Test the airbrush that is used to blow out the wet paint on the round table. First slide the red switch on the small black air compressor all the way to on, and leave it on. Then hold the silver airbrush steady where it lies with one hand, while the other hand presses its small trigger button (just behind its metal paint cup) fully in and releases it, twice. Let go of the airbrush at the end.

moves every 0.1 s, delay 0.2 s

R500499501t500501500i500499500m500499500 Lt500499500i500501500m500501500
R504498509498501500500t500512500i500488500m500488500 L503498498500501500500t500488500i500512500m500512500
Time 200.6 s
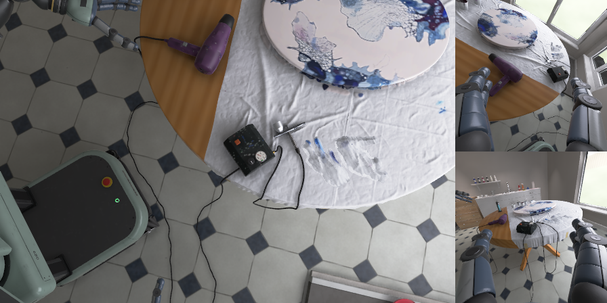C580 R479700198549507587586508450126t500425646i512574647m488574647e430690160 L442689361587550495511470405126t500575645i512426647m488426647e372660347

R511496522496503501500 L507497493500502500500i500512500m500512500
R521493539493505502500t500510499i500490499m500490499 L512494488501503501500t500489500i500511500m500511500
R529490554491508503500t500507499i500490499m500490499 L517493483501504501500t500493500i500511500m500511500
R535489563489509503500t500506500i500489500m500489500 L520492480502505501500t500494500i500511500m500511500
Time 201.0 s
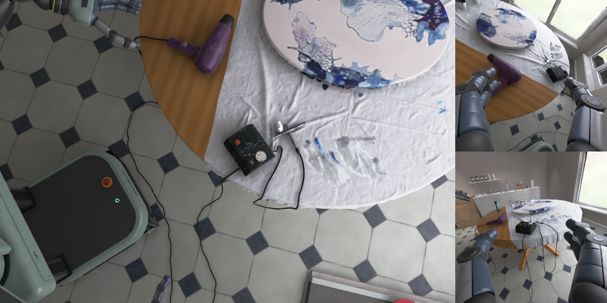C580 R481700201551509586585507449109t500436646i512562647m488562647e430689162 L443689360587550494510470405110t500564646i512437647m488437647e372660347

R539489567488510503500t500506500i500488500m500488500 L521492478502506501500t500495500i500511500m500511500
R541489568487511503500t500506500i500488500m500488500 L521492477502506501500t500494500i500511500m500511500
R542488569487511503500t500507500i500488500m500488500 L522492477501506501500t500493500i500511500m500511500
R538488570487511503500t500508500i500488500m500488500 L522492477501506501500t500492500i500511500m500511500
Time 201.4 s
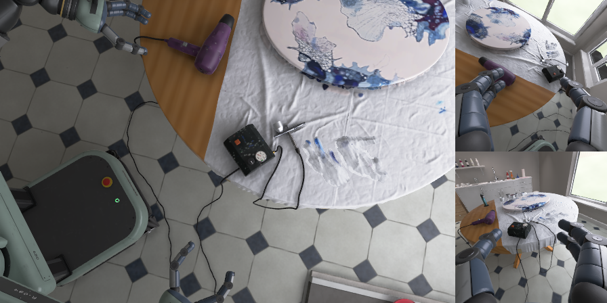C580 R492697221558522579580504440089t500444646i512550647m488550647e434681180 L450686353585551490505472404090t500557646i512450647m488450647e378658344

R534488571488511503500t500509500i500488500m500488500 L522492477501506501500t500491500i500512500m500512500
R532488571488511503500t500509500i500488500m500488500 L522493477502506501500t500491500i500512500m500512500
R534488571488511503500t500509500i500488500m500488500 L521493477502506501500t500491500i500512500m500512500
R537488571488510503500t500509500i500488500m500488500 L522493477502506501500t500492500i500512500m500512500
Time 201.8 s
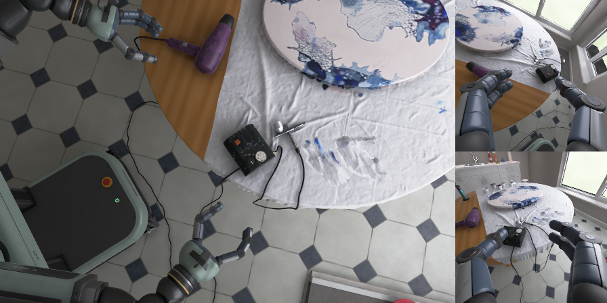C580 R505694244565535567572497431065t500453646i512535647m488535647e440672203 L457684345584553485499473404067t500547646i512463647m488463647e385655340

R538488571488510503500t500511500i500489500m500489500 L522493477501506501500t500489499i500506499m500506499
R539489570488510503500t500512500i500495500m500495500 L522493477501506501500t500488499i500506499m500506499
R540489570487511502500t500512500i500496500m500496500 L522494477501506501500t500488500i500503500m500503500
R541490570487511502500t500512500 L522494477502506501500t500499500i500501500m500501500
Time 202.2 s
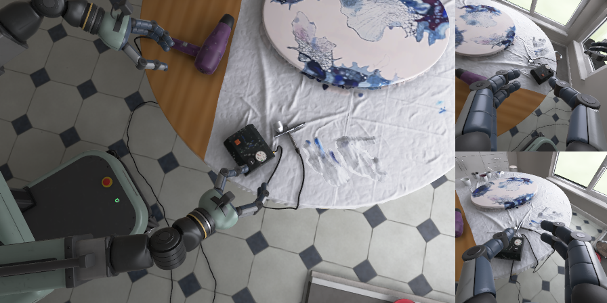C580 R517691267570546554565490424040t500465646i512522647m488522647e448665227 L464682337582554480493475403043t500536646i512475647m488475647e392653337

R541491570488510503500t500503499i500495499m500495499 L522495477502506501500t500494499i500507499m500507499
R540493568488510503500t500509496i500491497m500491497 L521495477502506501500t500495500i500501500m500501500
R539494565489510503500t500504499i500498499m500498499 L520495478501506501500t500492498i500504499m500504499
R537496558489509502500t500508498i500497499m500497499 L519496479501506501500t500497500i500498500m500498500
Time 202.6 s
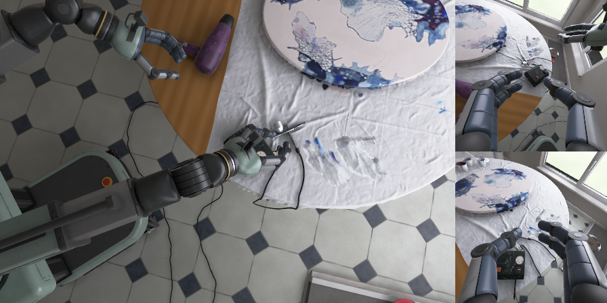C580 R531689289574556538556481420025t500476645i512518646m488518646e460658253 L472680330580556476487477404031t500527645i512480646m488480646e400651333

R533498550491508502500t500499502i500505502m500505502 L516496482501505501500
R526499538493506501500 L513497486t500501501i500497501m500497501
R518500526495504501500 L509497490501502500500
R511500515
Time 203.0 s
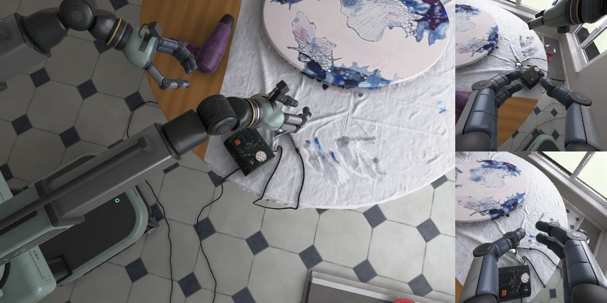C580 R543688308575562524549472417018t500481644i512516646m488516646e474653279 L478679323577557472481478404027t500523645i512479646m488479646e407649330

L502498497500501500500
R502499502499501500500
hold
R499499500
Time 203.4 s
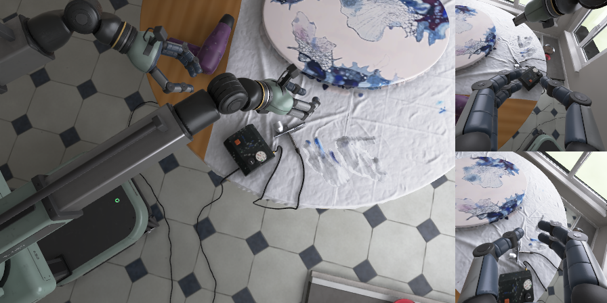C580 R546688313575563520547470417022t500479645i512519647m488519647e479652288 L480679321577557471480479404029t500524645i512478647m488478647e410648329

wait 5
L499499500
R499501500e500503499 L499502500e499502500
R499506500e500508499 L499506500e500507500
R499513500e500514499 L500513500e500514500
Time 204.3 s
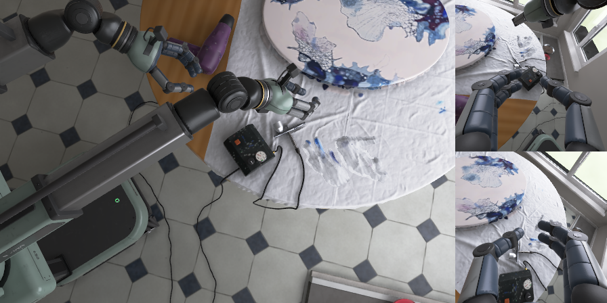C580 R546688313575563519546469417022t500479645i512519647m488519647e479652289 L480679321577557471479479404029t500524645i512478647m488478647e410648329

R500520500e500521499 L500520500e500521500
R500526500e500527499 L500526500e500527500
R500532500e500532499 L499532500e500532500
R500530500e500531499 L499530500e500530500
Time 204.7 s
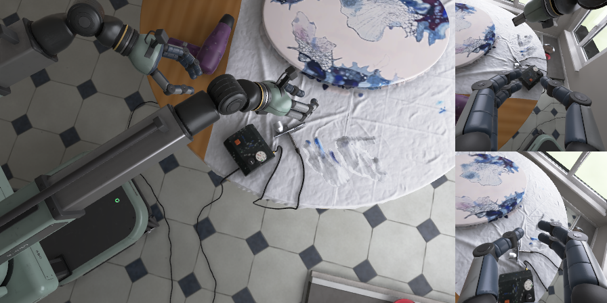C580 R546692313575563519546469417022t500479645i512519647m488519647e479656289 L479683321577557471479479404029t500524645i512478647m488478647e410652329

R500530500e500530499 L500530500e500530500
R500528500e500529499 L500528500e500528500
R499528500e500529499 L500528500e500528500
R499525500e500526499 L499525500e500526500
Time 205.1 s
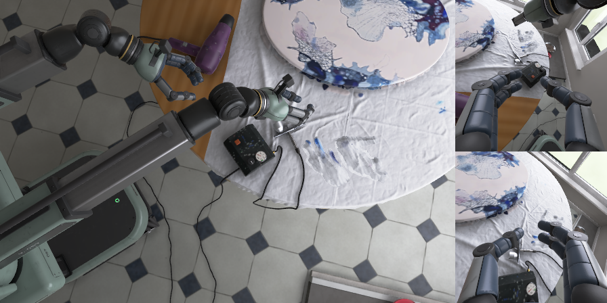C580 R546703313575563519546469417022t500479645i512519647m488519647e479666289 L479693321577557471479479404029t500524645i512478647m488478647e410662329

R499524500e500525499 L499524500e500525500
R500523500e500524499 L499523500e500524500
R500523500e500525499 L500524500e500525500
R500525500e500526499 L500525500e501526500
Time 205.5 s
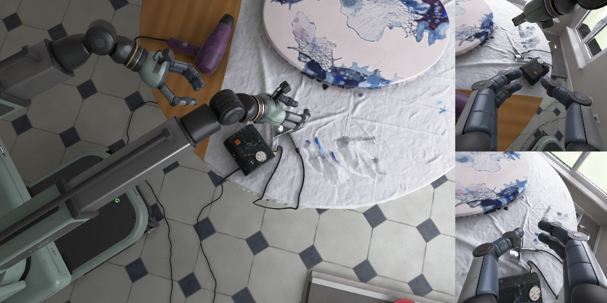C580 R546712313575563519546469417022t500479645i512519647m488519647e479675289 L479702321577557471479479404029t500524645i512478647m488478647e410671329

R499524499e500526499 L500525500e500526500
R499527500e500528499 L500527500e500527500
R500524500e500525499 L500524500e500525500
R500525500e500526499 L500525500e500526500
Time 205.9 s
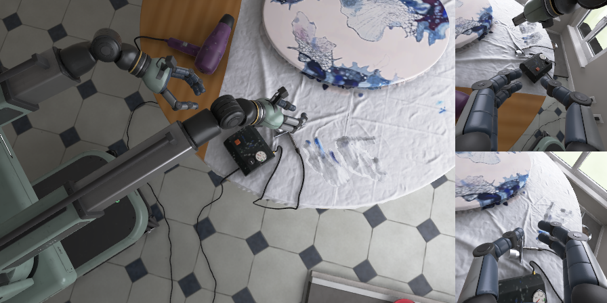C580 R546720313575563519546469417022t500479645i512519647m488519647e479684289 L479711321577557471479479404029t500524645i512478647m488478647e410679329

R500527500e500528499 L499527500e500528500
R499526500e500527499 L499526500e500527500
R500524500e500525499 L499523500e500524500
R500522500e500523499 L500522500e500523500
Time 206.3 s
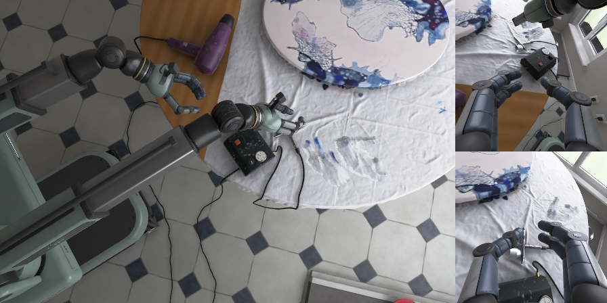C580 R546729313575563519546469417022t500479645i512519647m488519647e479693289 L479719321577557471479479404029t500524645i512478647m488478647e410688329

R500523500e500524499 L500523499e500524500
R499521500e500523499 L500522499e500523500
R499517500e500519499 L500517500e500519500
R499510500 L500511500
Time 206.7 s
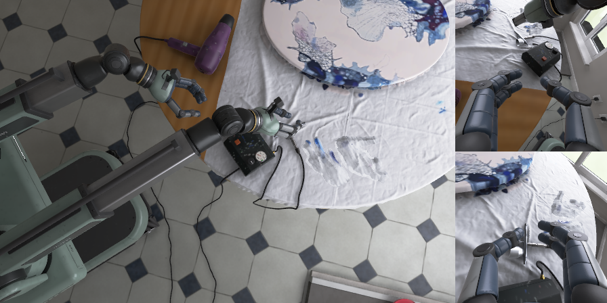C580 R546737313575563519546469417022t500479645i512519647m488519647e479701289 L479728321577557471479479404029t500524645i512478647m488478647e410697329

hold
hold
R500500500 L499500500
hold
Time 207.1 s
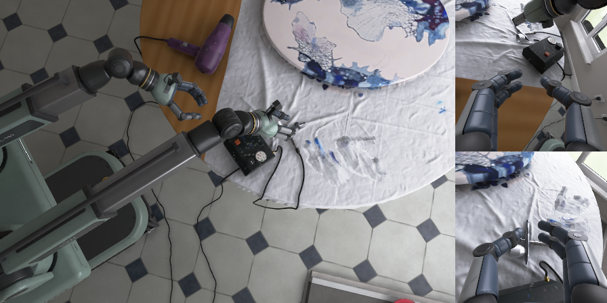C580 R546742313575563519546469417022t500479645i512519647m488519647e479706289 L480732321577557471479479404029t500524645i512478647m488478647e410702329

hold
hold
R505504501500499500500
R510510502
R516517503
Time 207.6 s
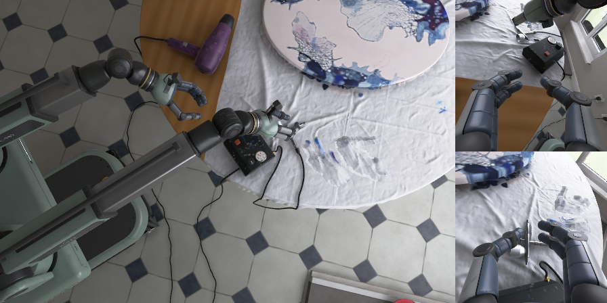C580 R546742313575563519546469417022t500479645i512519647m488519647e479706289 L479732321577557471479479404029t500524645i512478647m488478647e410702329

R519522504500498500500
R518525504
R515525503501498500500t500505500i500495500m500495500
R509522502
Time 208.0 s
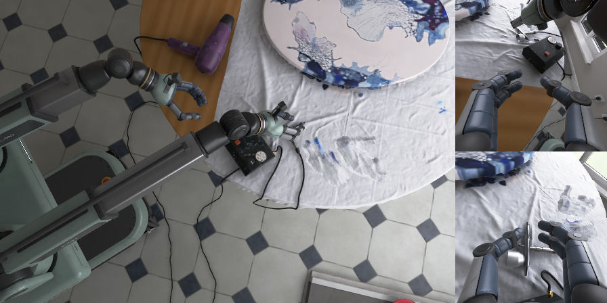C580 R551748314575563520548469418022t500479645i512519647m488519647e483710289 L479732321577557471479479404029t500524645i512478647m488478647e410702329

R505517501500499500500t500505500i500494500m500494500
R501511501t500505500i500494500m500494500
Rt500505500i500494500m500494500
Rt500505500i500494500m500494500
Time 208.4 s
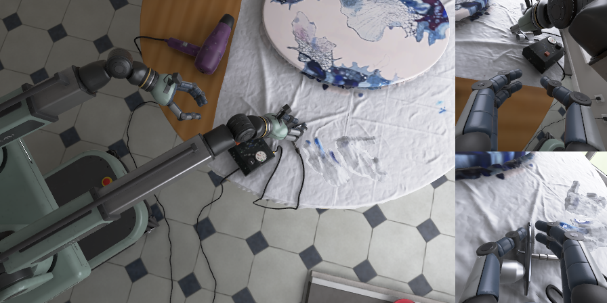C580 R555755315575563521549470418012t500485645i512514647m488514647e487716290 L479732321577557471479479404029t500524645i512478647m488478647e410702329

R500500500t500505500i500494500m500494500
R500500500t500505500i500495499m500499499
Rt500501499i500499499m500497498
R497501502500498500500t500503498i500498498m500495497
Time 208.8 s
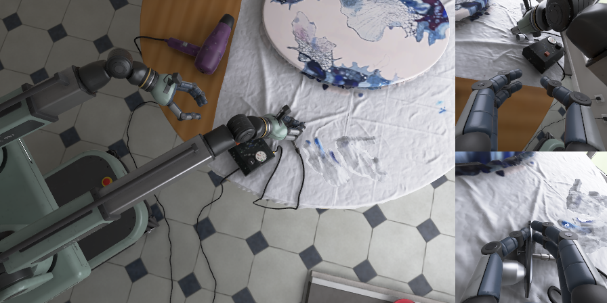C580 R555756315575563521549470418001t500490646i512507647m488509648e487718290 L479732321577557471479479404029t500524645i512478647m488478647e410702329

R494500504500496500500i500498499m500494498
R490500507500494500500t500502499i500499500
R487500509500493500500t500502499i500499500
R486500511501492500500t500503499m500493498
R485500511501492500500t500504498i500498499
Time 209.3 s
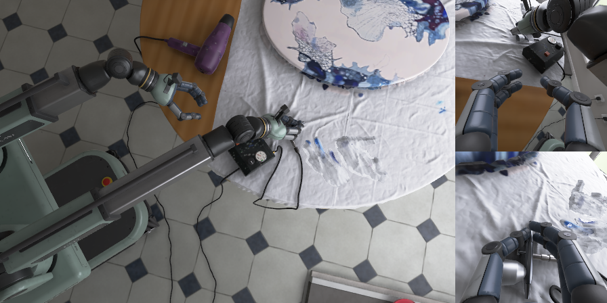C580 R553756316574563524552469420000t500491645i512504645m488509647e487718289 L479732321577557471479479404029t500524645i512478647m488478647e410702329

R486500510500492500500t500505498i500497499m500492497
R487500509500493500500t500506498 L500499500
R490500508500494500500t500505498i500497499
R492500506500496500500t500505498m500491497
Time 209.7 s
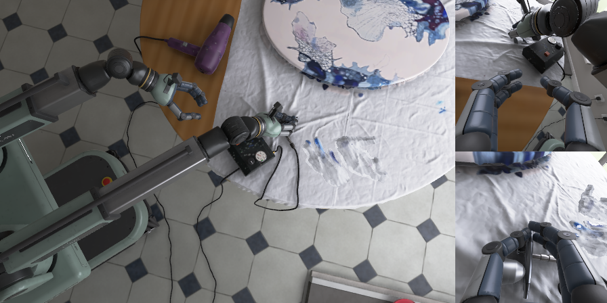C580 R549756320572563530558470425000t500492644i512503645m488509647e483718288 L479732321577557471479479404029t500524645i512478647m488478647e410702329

R495500504500497500500t500505498
hold
Ri500497499
hold
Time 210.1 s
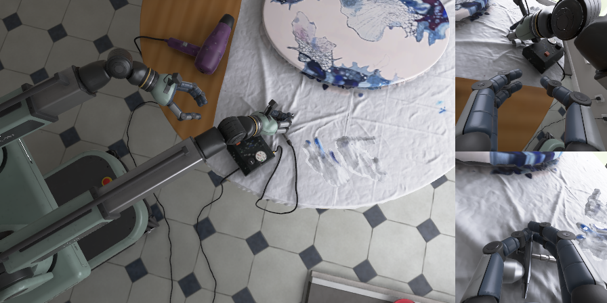C580 R546756322570563534562469428000t500494644i512503645m488509647e481718288 L479732321577557471479479404029t500524645i512478647m488478647e410702329

hold
R499500501500497501500
R499500501500494501500
R499500501
Rt500505498
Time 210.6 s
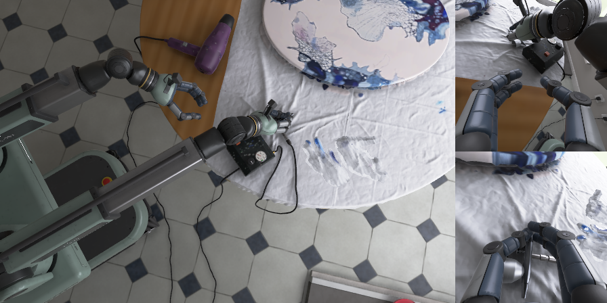C580 R545756322570563535563469429000t500494644i512503645m488509647e481718288 L479732321577557471479479404029t500524645i512478647m488478647e410702329

Rt500501499i500502500m500495498
R500499501t500492501i500510501m500504499
Rt500486501i500514501m500510499
R500498500t500486501i500514501m500511499
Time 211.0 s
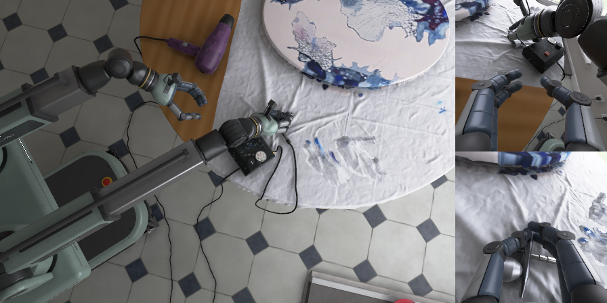C580 R545756322567563538567470432000t500494644i512503645m488509647e482718286 L479732321577557471479479404029t500524645i512478647m488478647e410702329

R500496500t500491501
R500495499t500497500m500504500 L501499499
R500494500 L506498495
R500492499500499500500 L512497490
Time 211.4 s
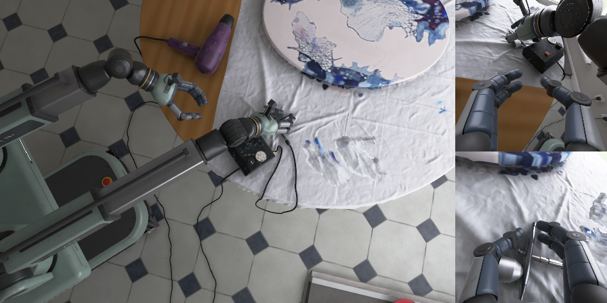C580 R545756322567563538567470432021t500480645i512517646m488519646e482718287 L479732321577557471479479404029t500524645i512478647m488478647e410702329

R500486498501496501500 L519496484
R499478496502493503500 L525495480500499500500
R498469489503489505500 L528496477
R497463481504486507500t500498500i500503500m500502500 L530496476
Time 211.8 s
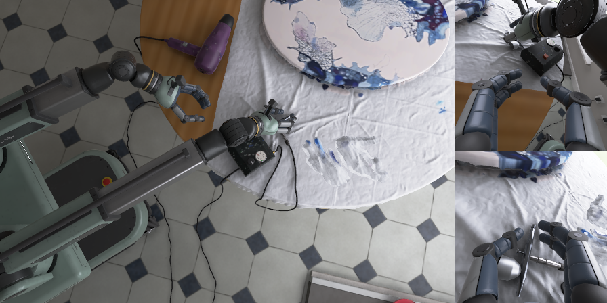C580 R545754322567563539568470433023t500479645i512519647m488520646e483716286 L483732319577557471480479404029t500524645i512478647m488478647e413701327

R495467470505483508500 L529498475
R493474463505482508500i500502500 L528499474
R492485459505483508500 L526501475500499500500
R492492461505485507500 L523502476
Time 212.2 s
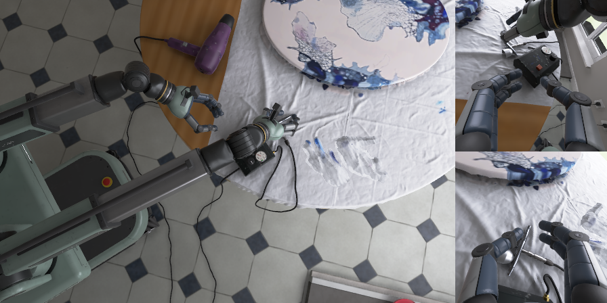C580 R544743317556566550578478442026t500478645i512521647m488521646e487706276 L492731311577558471480479404029t500524645i512478647m488478647e422700321

R494499467504488506500 L518503481
R495502475503491504500 L512504485
R497502484501494503500 L506503491
hold
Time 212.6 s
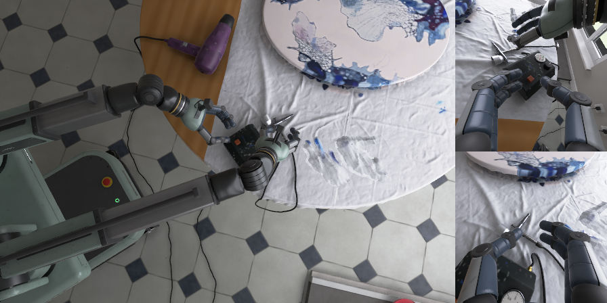C580 R541740305541567562589487456027t500477645i512522647m488522646e493702259 L501732303577558472481478404029t500524645i512478647m488478647e430700315

hold
L500499500
hold
hold
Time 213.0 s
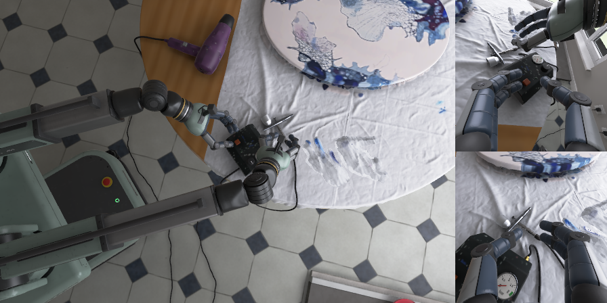C580 R541741301536567565591490461027t500477645i512522647m488522646e495703254 L502733301577558472481479404029t500524645i512478647m488478647e431701313

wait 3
R499499501
hold
L499499501
R500499501
hold
hold
L500502500
L501506499
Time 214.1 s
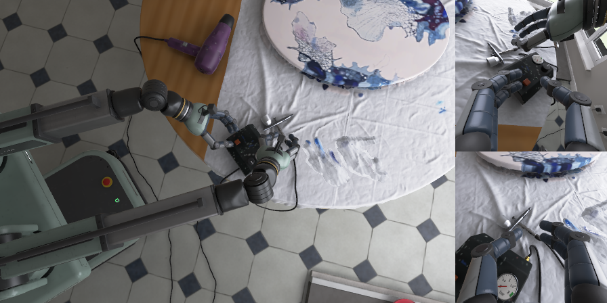C580 R541741301535567565591490461027t500477645i512522647m488522646e495703255 L502733301577558472481479404029t500524645i512478647m488478647e431701313

L502511498
L502514496
L503513494
L505511492
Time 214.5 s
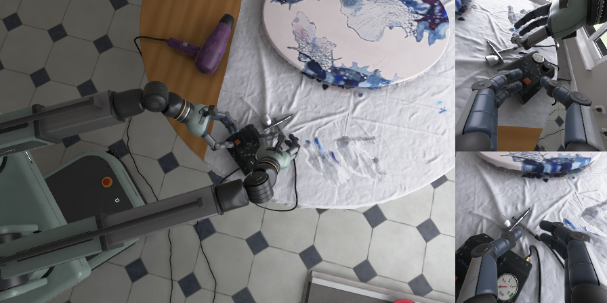C580 R541741301535567565591490461027t500477645i512522647m488522646e495703255 L503735300577558472481478404029t500524645i512478647m488478647e431703313

L506507490
L506503490
L505500491
L504499492
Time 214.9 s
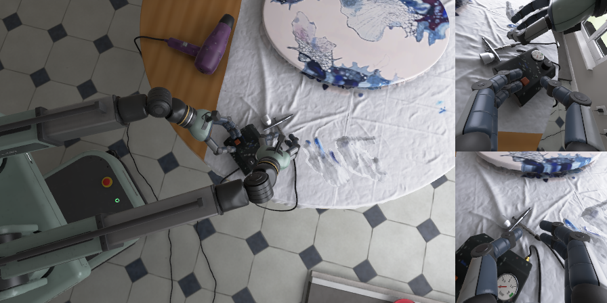C580 R541741301535567565591490461027t500477645i512522647m488522646e495703255 L504739298577558472481479404029t500524645i512478647m488478647e433706311

L504499493
L504499494m500501500
L502499496
hold
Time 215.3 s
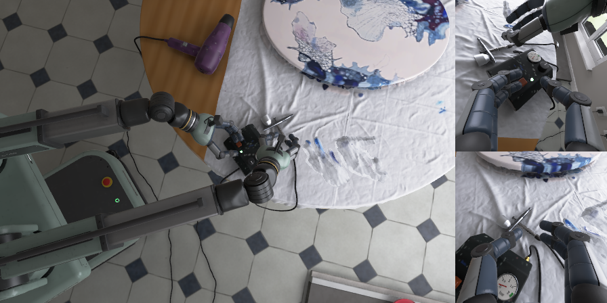C580 R541741301535567565591490461027t500477645i512522647m488522646e495703255 L506739295577558472481478404029t500524645i512478647m488477647e434707308

hold
hold
R502503504t500504500i500495500m500496500 L501493505499499498500
R505509508500500501500 L503486512498498497500
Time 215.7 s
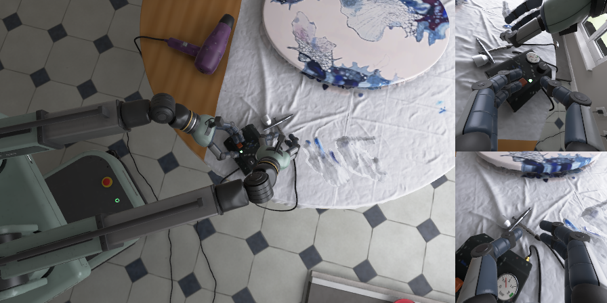C580 R541741301535567565591490461027t500477645i512522647m488522646e495703255 L506739295577558472481479404029t500524645i512478647m488477647e435707308

R508516512m500496500 L510482523497497495500
R510521513499501502500m500499500 L518482530496497494500
R509524511499501502500t500505499i500496499m500496499 L526487534495496493500
R507524508t500501500i500499500m500499500 L531491534494496492500
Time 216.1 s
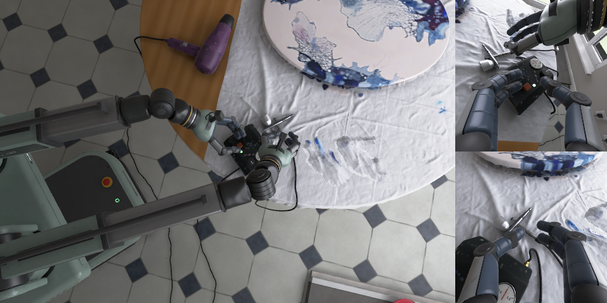C580 R542744304535568565591491461019t500481645i512517647m488518646e497705256 L508735299579554473482477404029t500524645i512478647m488478647e435705310

R504521505499500502500t500504499i500497499m500497499 L534497533494496492500
R501516503t500499501i500502501m500501501 L535500532494496492500
R500511502 L536505531494496492500
R499508501t500498501m500501501 L535510529495496492500
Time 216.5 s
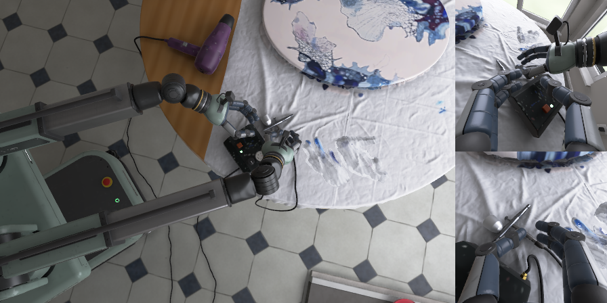C580 R545752306534569564591492460014t500484644i512515646m488516646e500711260 L519732310585546473484472405029t500524645i512478647m488478647e442706319

R500506500i500501500 L533516525495496492500
R500506500 L529521522495496493500
L523525515495497494500
R500505500t500504500i500494500 L516526510496497495500
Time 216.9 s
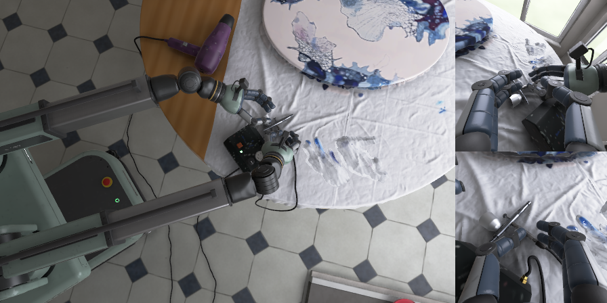C580 R545755307533569564591493460017t500483645i512517647m488517647e500713260 L530736319589536474486468406029t500524645i512478647m488478647e451713327

Ri500495500 L509521504497498496500
Rt500504501i500494500 L504515501
Rt500504501i500494500 L501508500
Rt500505500i500494500
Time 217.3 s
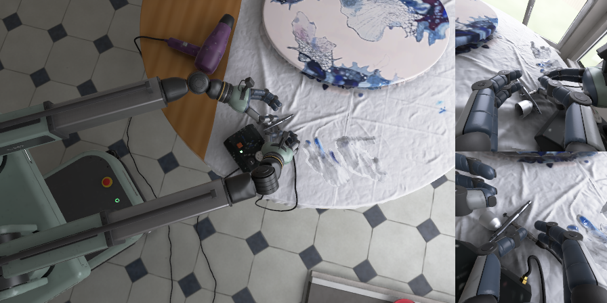C580 R545755306533569564592493461013t500485645i512513647m488519647e500714260 L536744322592530475487465407029t500524645i512478647m488478647e456724330

Rt500506500i500494500
Rt500507499
Rt500507499
Rt500504498i500498499m500496499
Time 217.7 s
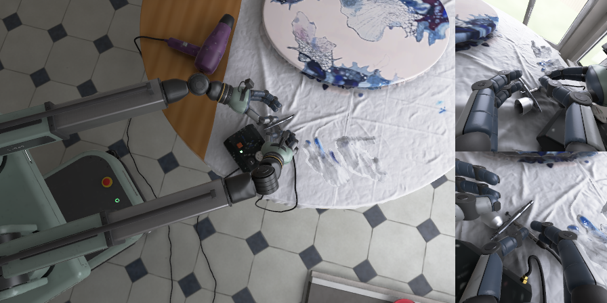C580 R544755307533569564592493461008t500488647i512506647m488520647e500714260 L536745322592530475487464408029t500524645i512478647m488478647e456726330

Rt500506497i500496498m500492498
Rt500507496m500491497
Rm500492498
Ri500498499
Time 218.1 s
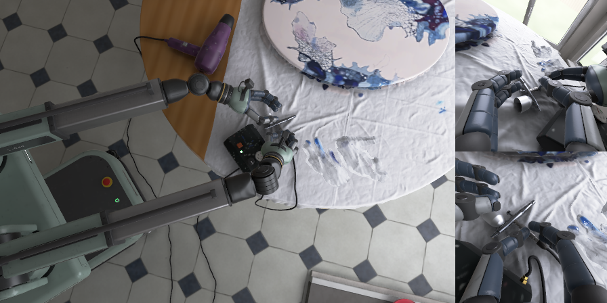C580 R545755307533569564592493461005t500489646i512503646m488520647e500714260 L536745322592530475487464408029t500524645i512478647m488478647e456726330

hold
hold
L501500499
hold
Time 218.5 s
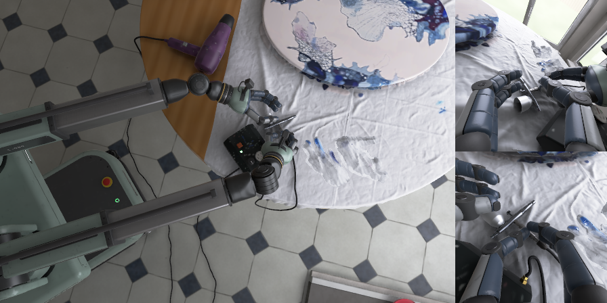C580 R545755307533569564592492461004t500489646i512501645m488520647e500714260 L536745322592530475487464408029t500524645i512478647m488478647e456726330

hold
hold
L501504500500499499500
L502508500500498499500
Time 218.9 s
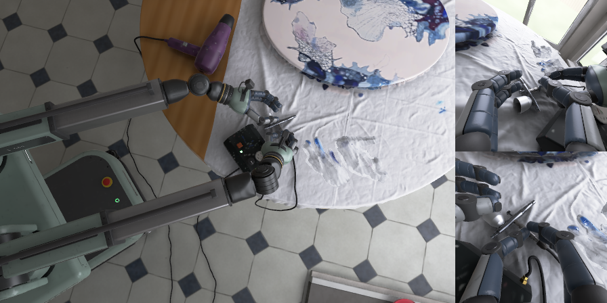C580 R545755307533569564592492461004t500489646i512501645m488520647e500714260 L536745322592530475487464408029t500524645i512478647m488478647e456726330

L502514500500498498500
Rt500505498m500494499 L502516500499498499500
Rt500502500m500498500 L498513499
Rt500499500i500501500m500501500 L495507497499501500500
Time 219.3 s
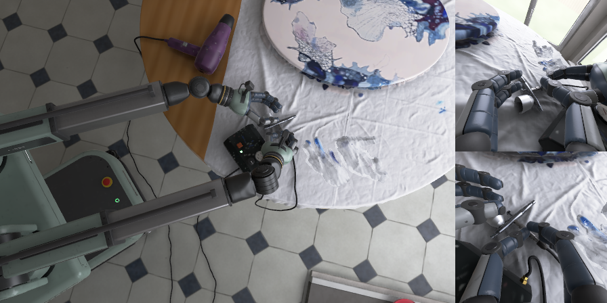C580 R545755307533569564592492461004t500489646i512501645m488520647e500714260 L536748322593528477488464407029t500524645i512478647m488478647e456729329

Rt500497500i500504500m500503500 L491502496499502501500
Rt500495500i500505500m500504500 L491500496499503501500
L492500497499503502500
L493500497m500501499
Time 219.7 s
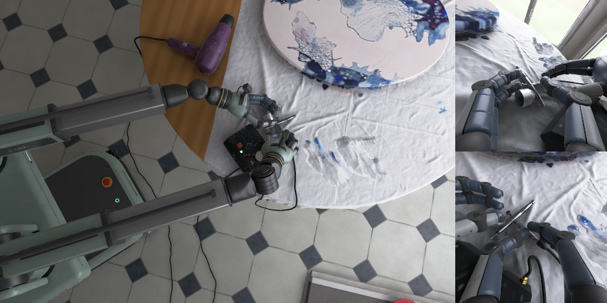C580 R545755307533569564592493460007t500488645i512503645m488522647e500714260 L535751321593528476487463408029t500524645i512478647m488477647e455732329

Rm500501499
R500503501t500497501 Lm500502499
L501499502
Rt500497501 L504499503m500503499
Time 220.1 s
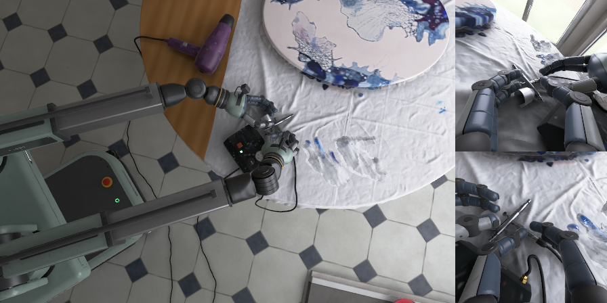C580 R545756306533569564592493460013t500485645i512506645m488525647e500714260 L533751320592529473485463408030t500524645i512478647m488476647e453731329

L506498504
L505498504
Rt500496501 L504498503m500500501
Rt500496502m500499500 Lm500499500
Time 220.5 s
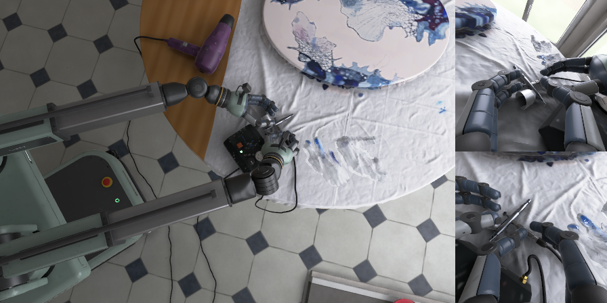C580 R545756306533569564592493460013t500485645i512506645m488526647e500714260 L534751321592529473485463408029t500524645i512478647m488479646e454731330

Lm500499500
Rt500496502
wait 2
R500504502t500503501i500499502 L500501500501500499500
R499504502t500504501 L500503499503500499500
R499505502t500504500i500498501 L500505499
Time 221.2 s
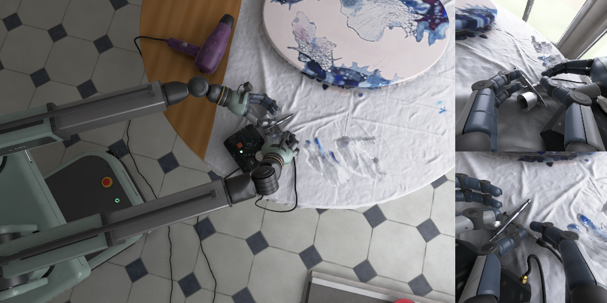C580 R545756306533569564592493460014t500485645i512506645m488525647e500714260 L535750321592529473486463408029t500524645i512478647m488478646e455731330

R499505502t500505500 L500505499
Rt500505500
Rt500505500m500498499
R500505501m500498499
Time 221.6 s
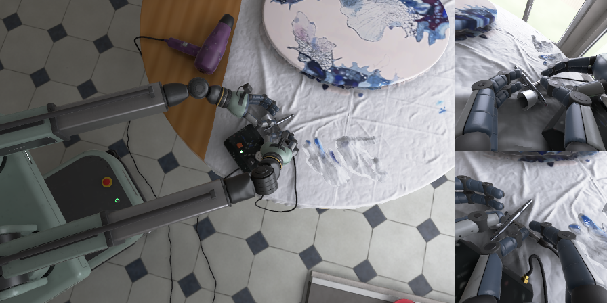C580 R544756306533569564592493461010t500488646i512505647m488527647e500714260 L535752321592529474485465407029t500524645i512478647m488478646e455732330

Rt500503498i500498499m500495499
Rt500504498i500496499m500493499
Rt500504498
hold
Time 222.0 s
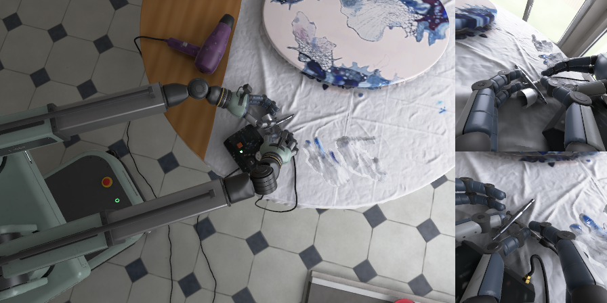C580 R544756307533569564592493461008t500491646i512504646m488529647e500715260 L535752321592529474485465407029t500524645i512478647m488478646e455732330

hold
L504501500499499498500
L507503499499498497500
L508503496
L507502493
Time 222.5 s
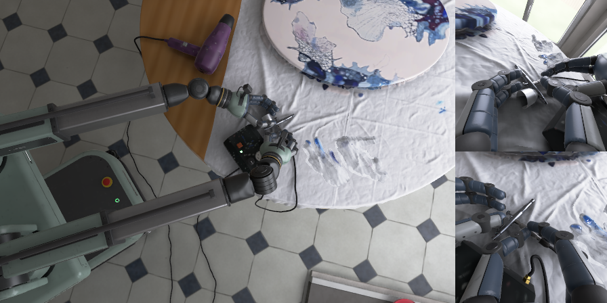C580 R544756307533569564592493461007t500491645i512502646m488529647e500715260 L535752321592529474485465407029t500524645i512478647m488478646e455732330

L505501492
L504501491
hold
Lm500502500
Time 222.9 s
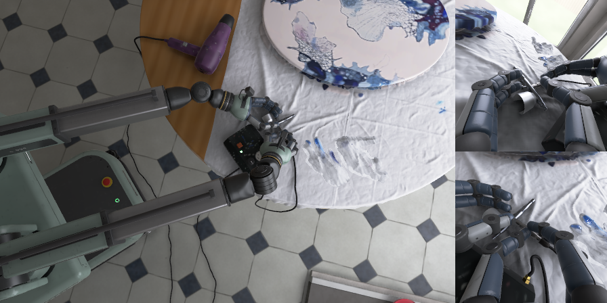C580 R544756307533569564592493461006t500491645i512502646m488528647e500715260 L537753320593527476486465407029t500524645i512478647m488477646e457734328

hold
Lm500504500
Lm500505500
Lm500506500
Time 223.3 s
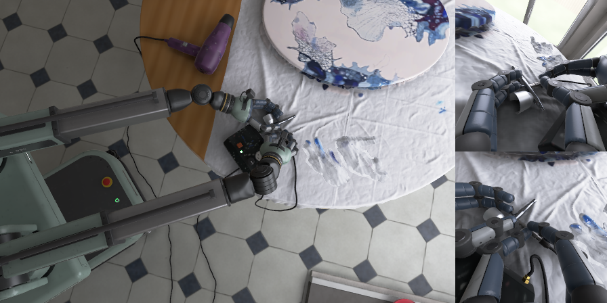C580 R544756307533569564592492461006t500492644i512502646m488528647e500715260 L538753318593527476486465407031t500524645i512478647m488475647e457734326

L500500500m500506499
L499500504m500507499
L499500507498500498500
L499499509496499496500m500507498
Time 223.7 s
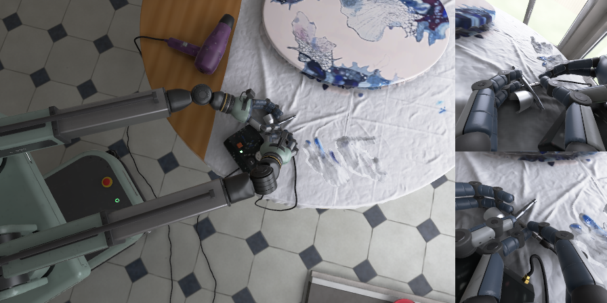C580 R544756307533569564592492460005t500493644i512502646m488528647e500715260 L538753318593527476486465407030t500524645i512478647m488475647e457734326

L499499508496498495500
L500499506
L501499502m500501499
L503500497m500497501
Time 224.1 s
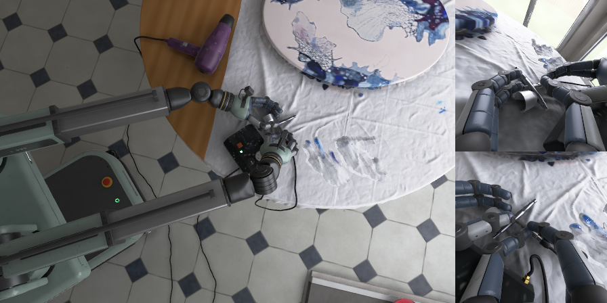C580 R544756307533569564592492460005t500493644i512502646m488528647e500715260 L537753321594523476486463408028t500524645i512478647m488480646e456736328

L503500492m500496501
L503500489
L502500490m500498501
hold
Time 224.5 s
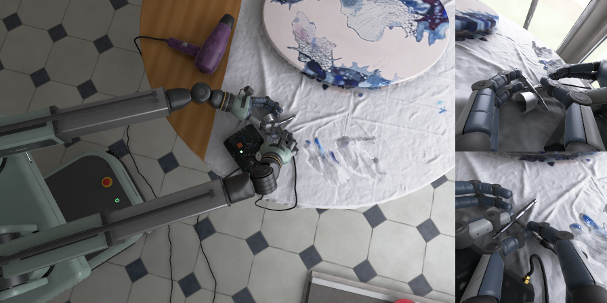C580 R544756307533569564592492460005t500493644i512502646m488528647e500715260 L538753320595521477486462408028t500524645i512478647m488480646e456737328

hold
hold
Lm500503499
hold
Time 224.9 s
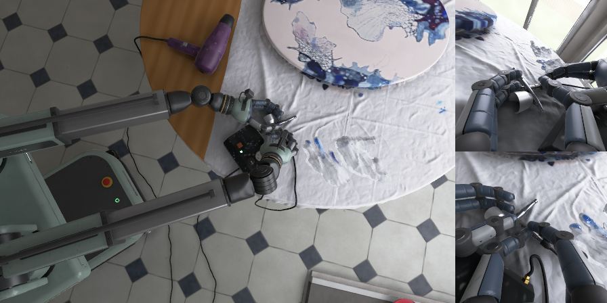C580 R544756307533569564592492460005t500493644i512502646m488528647e500715260 L538753318595521477486463408030t500524645i512478647m488475647e456737326

Lm500504499
Lm500505499
L500500499
L500500502m500506499
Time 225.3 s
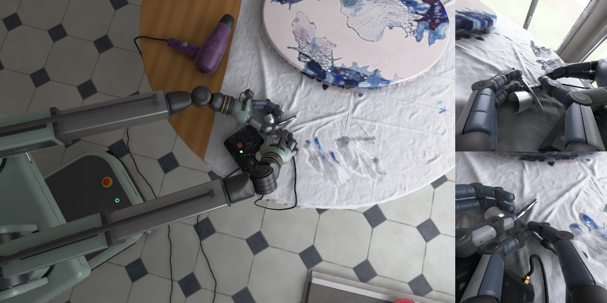C580 R544756307533569564592492460005t500493644i512502646m488528647e500715260 L538753318595521477486463408030t500524645i512478647m488475647e456737326

L499500507
L499498510m500506499
L498495511
L495485513500500501500m500504499
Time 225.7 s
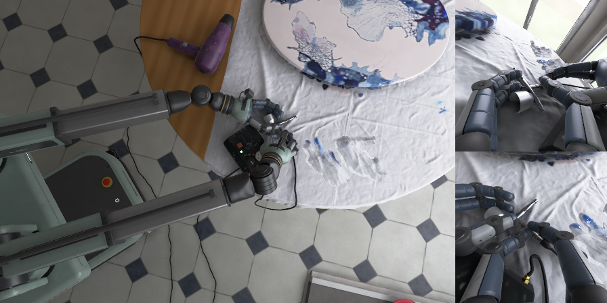C580 R544756307533569564592492460005t500493644i512502646m488528647e500715260 L538753319595521477486463408030t500524645i512478647m488477647e456737327

R501503501m500495499 L490474515501500503500m500499500
R501501501t500501500i500499500m500498500 L480462519503500505500m500497501
R502499500t500499500i500501500m500501500 L470456522504500507500
R503496500t500497500i500503500m500504500 L460454526505499507500
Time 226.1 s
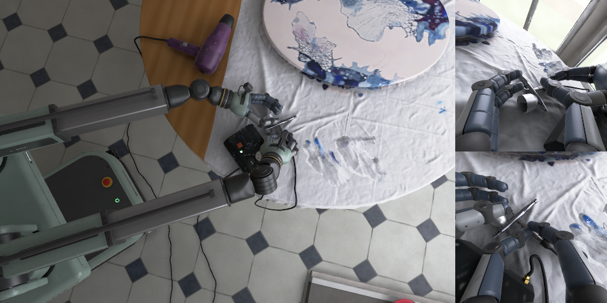C580 R544756307533569564592492460005t500493644i512502646m488528647e500715260 L537749323595522477486462408027t500524645i512478647m488481646e455733330

R503494500t500496500i500504500 L454456527505499507500
R503490499 L450459527505499507500
R501487499500501499500m500498500 L448462526504500508500t500506500i500494500m500494500
R500485499499504498500t500495501i500510500m500494500 L446465526504500508500t500518500i500482500m500482500
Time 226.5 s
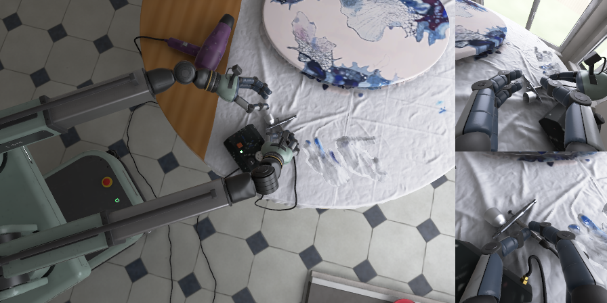C580 R545756307533569564592493460010t500491644i512504646m488531647e500714260 L525735331593531479490466406029t500524645i512478647m488478647e445717335

R499485501498509497500t500491501i500513500m500495500 L444468525505500508500t500528500i500471500m500472500
R498483503497514496500m500494499 L442471525505499507500t500535500i500465500m500464500
R496480504497518495500m500493499 L441473525505499507500t500537499i500465499m500464499
R495478506497520494500m500493499 L442477524505500507500t500522500m500476499
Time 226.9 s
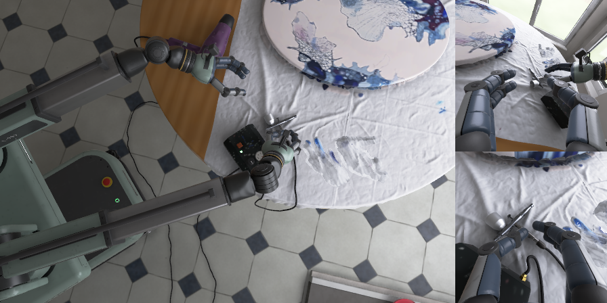C580 R545751306537569562590491457018t500485645i512513646m488527647e499710261 L508724339590540481493470405060t500540646i512462647m488463647e430703341

R494479509497520493500t500499500m500495500 L444479523504500507500t500509500i500487499m500487499
R493482512496521493500 L450483520504500506500t500505499
R492484516496521493500 L457487516503500506500t500504499
R490488519496521493500 L469491511t500502499
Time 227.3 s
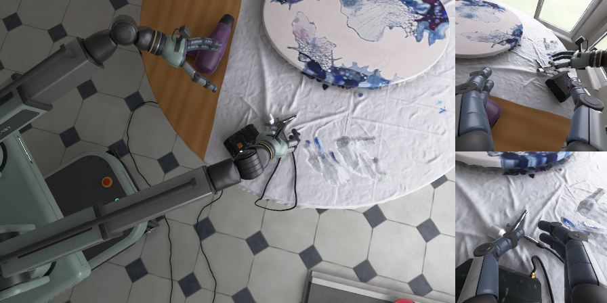C580 R544745308553569550578484440022t500480645i512519646m488520646e489706268 L488716347587547484496475403126t500573646i512428647m488427647e414692345

R489493521496521493500 L479494508502500503500
R489498520497519493500 L489497504
R491501519497518494500
R493503515498515495500
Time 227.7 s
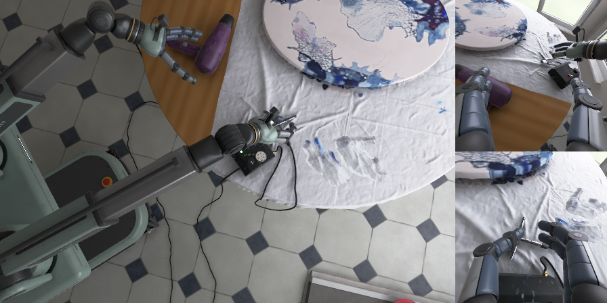C580 R542741313568566533560476424022t500480645i512519646m488519647e479704281 L476712352584552485497478403126t500576645i512426647m488426647e405688347

R495503511498512496500
R496502506
hold
hold
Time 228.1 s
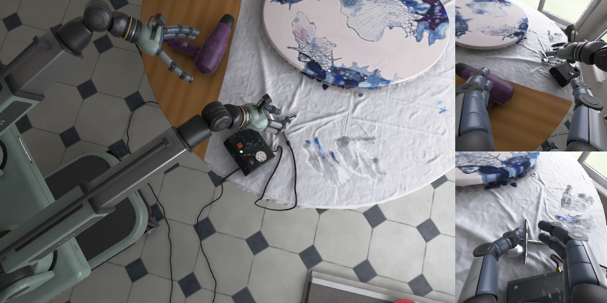C580 R539742318576562518544470415022t500480645i512519646m488519647e472706293 L475712352584553486497479402126t500575645i512426647m488426647e404687348

R500499500
R500499500
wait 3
R500499499
hold
hold
R505503501
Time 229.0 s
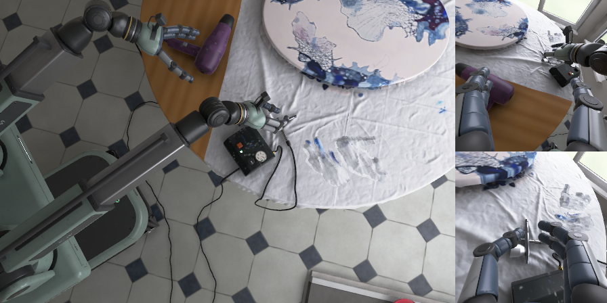C580 R539742319577562515541469414022t500480645i512519646m488519647e471707295 L475712352584553486497479402126t500575645i512426647m488426647e404687348

R511509502500499500500
R518516504
R521521504500498500500
R520524504
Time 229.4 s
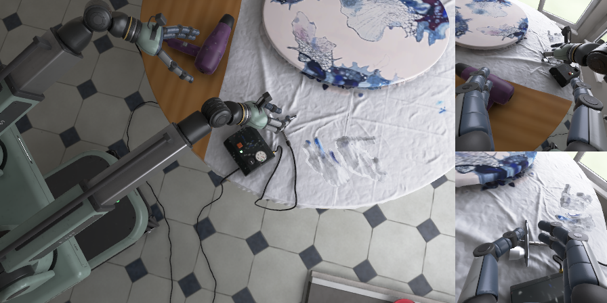C580 R541744319577562516542469414022t500480645i512519646m488519647e473708295 L475712352584553486497479402126t500575645i512426647m488426647e404687348

R516524503500498500500t500505500i500495500m500495500
R510522503
R505517502i500495500m500495500
R502511501t500505500i500495500m500495500
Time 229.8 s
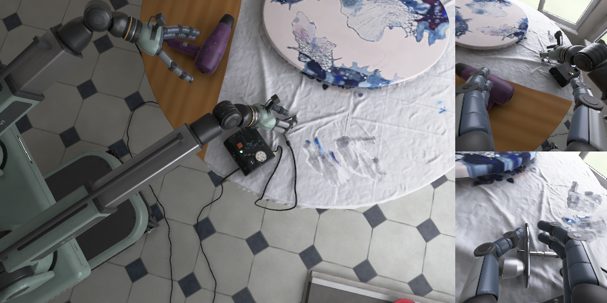C580 R547752320577562517543469415018t500482645i512517647m488517647e479714296 L475712352584553486497479402126t500575645i512426647m488426647e404687348

R500506500i500495500m500495500
Rt500505500i500495500m500495500
R500500500t500505500i500495500m500495500
R500500500t500505500i500495500m500495500
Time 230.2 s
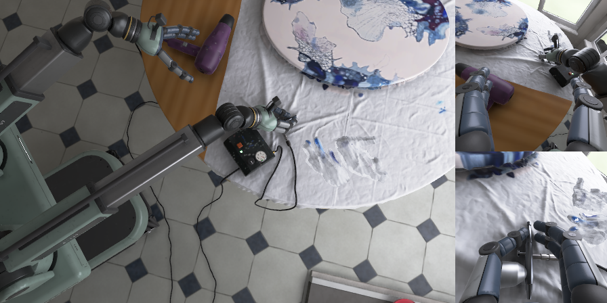C580 R548756321577562517544469415007t500488645i512511647m488511647e481718296 L475712352584553486497479402126t500575645i512426647m488426647e404687348

R500500499t500499500i500495500m500497500
R503500497t500502499i500499499m500497499
R506500494500499500500t500505497i500498498m500495497
R510500491t500507497i500498498
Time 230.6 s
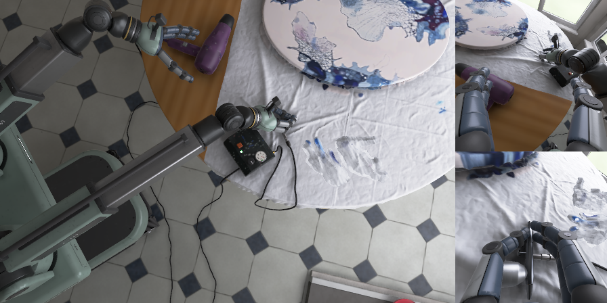C580 R548756321577562517544469415000t500490646i512506647m488509647e481718296 L475712352584553486497479402126t500575645i512426647m488426647e404687348

R512500489t500507497m500495497
R513500488500499500500t500507497i500498499m500494498
R512500489i500498499m500494498
R510500491
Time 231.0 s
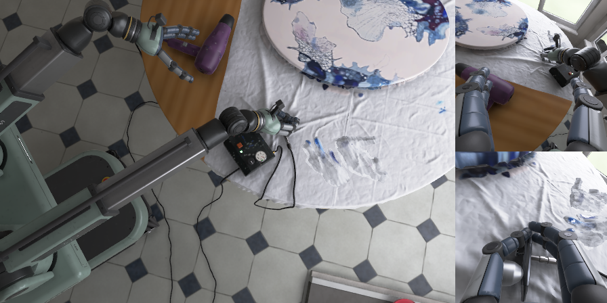C580 R551756318577562518545469416000t500493644i512504645m488508646e483719294 L475712352584553486497479402126t500575645i512426647m488426647e404687348

R508500493500499500500i500498499
R505500495
R503500497
hold
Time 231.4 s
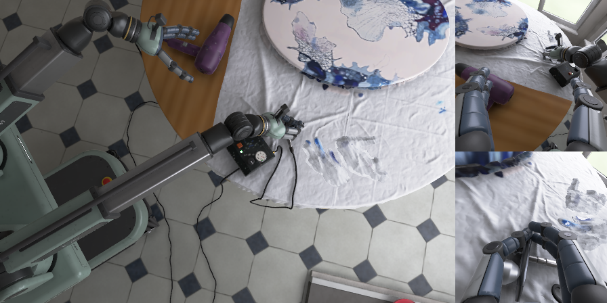C580 R554756315576562519546469416000t500494644i512504644m488507646e486719291 L475712352584553486497479402126t500575645i512426647m488426647e404687348

hold
hold
hold
hold
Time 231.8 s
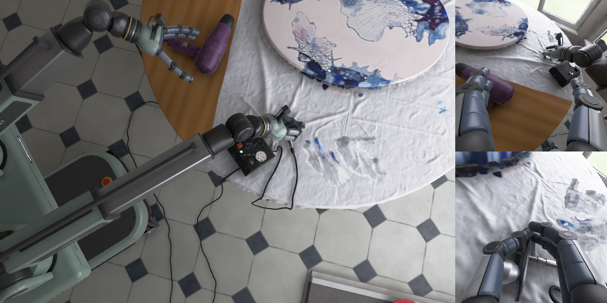C580 R555756315576562519546470416000t500494644i512504644m488507646e487718290 L475712352584553486497479402126t500575645i512426647m488426647e404687348

hold
hold
hold
hold
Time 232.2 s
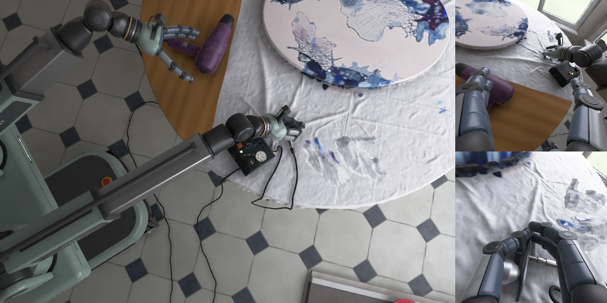C580 R555756315576562519546470416000t500494644i512504644m488507646e487718290 L475712352584553486497479402126t500575645i512426647m488426647e404687348

Rt500504499m500496499
R500499500t500501500i500499500m500499500
Rt500499500i500501500m500501500
R500498500t500497500i500503500m500503500
R500497500t500495500i500506500m500505500
R500496500t500487501i500512501m500511500
R500495500t500485501i500512502
R499491500t500491501
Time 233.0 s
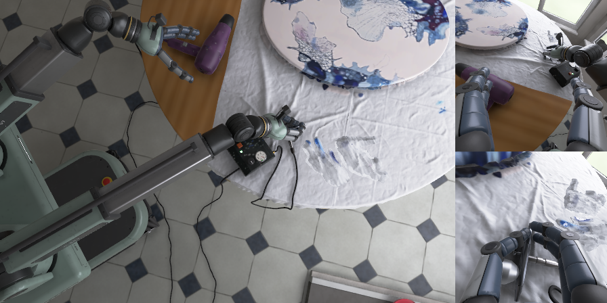C580 R555756315576562519546469417002t500490644i512508645m488511646e487718290 L475712352584553486497479402126t500575645i512426647m488426647e404687348

R498482499t500498500i500505501
R496471497t500495500i500508500m500507500
R491459492t500483500i500519500m500518500
R485451486t500472501i500527501m500527501
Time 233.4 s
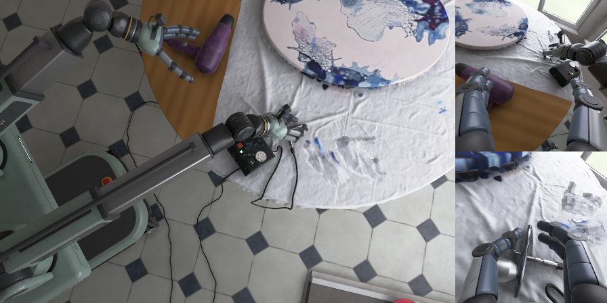C580 R555752315576562519546469417023t500479645i512518646m488519646e487716290 L475712352584553486497479402126t500575645i512426647m488426647e404687348

R477448480t500468500i500535500m500535500
R472450476t500463500i500539500m500539500
R470456473t500472500i500526500m500526500
R470463473t500486500m500513499
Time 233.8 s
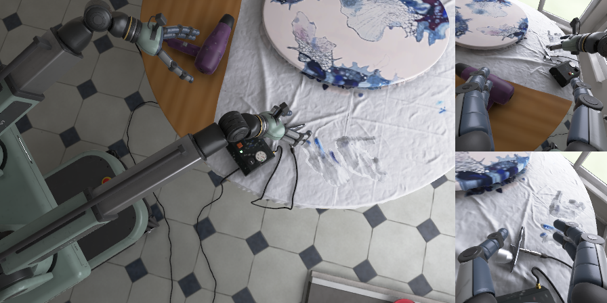C580 R550737310576562519546470417086t500448646i512550648m488551648e483704287 L475712352584553486497479402126t500575645i512426647m488426647e404687348

R475471477t500493499i500506499m500506499
R480479482
R488487489t500499499
hold
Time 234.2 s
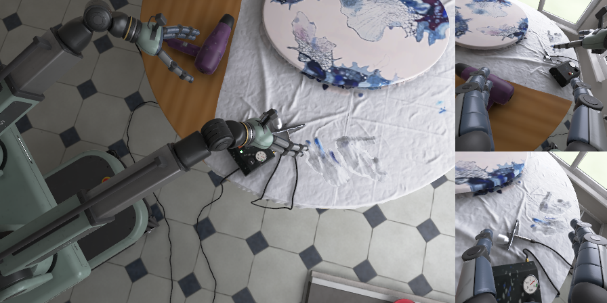C580 R540725302576562519546469417126t500425646i512572647m488573647e473693279 L475712352584553486497479402126t500575645i512426647m488426647e404687348

hold
hold
hold
hold
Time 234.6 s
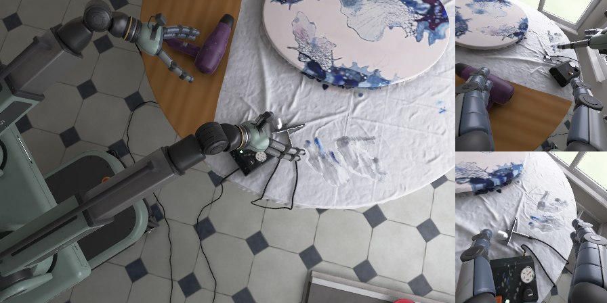C580 R538723300576562519546469417126t500425646i512574647m488575647e470691276 L475712352584553486497479402126t500575645i512426647m488426647e404687348

hold
hold
hold
hold
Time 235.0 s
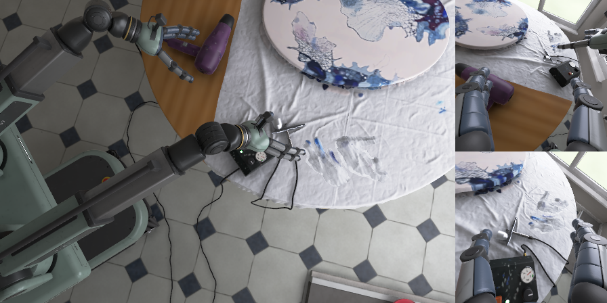C580 R538723300576562519546469417126t500425646i512574647m488575647e470691276 L475712352584553486497479402126t500575645i512426647m488426647e404687348

hold
hold
hold
hold
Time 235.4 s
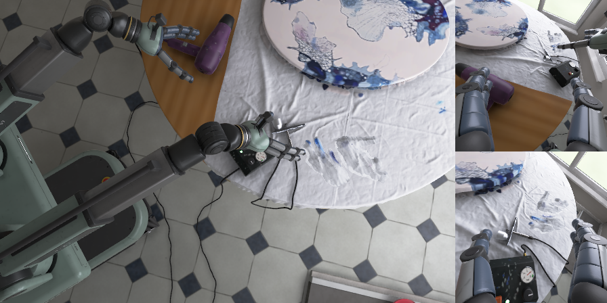C580 R538723300576562519546469417126t500425646i512574647m488575647e470691276 L475712352584553486497479402126t500575645i512426647m488426647e404687348

done
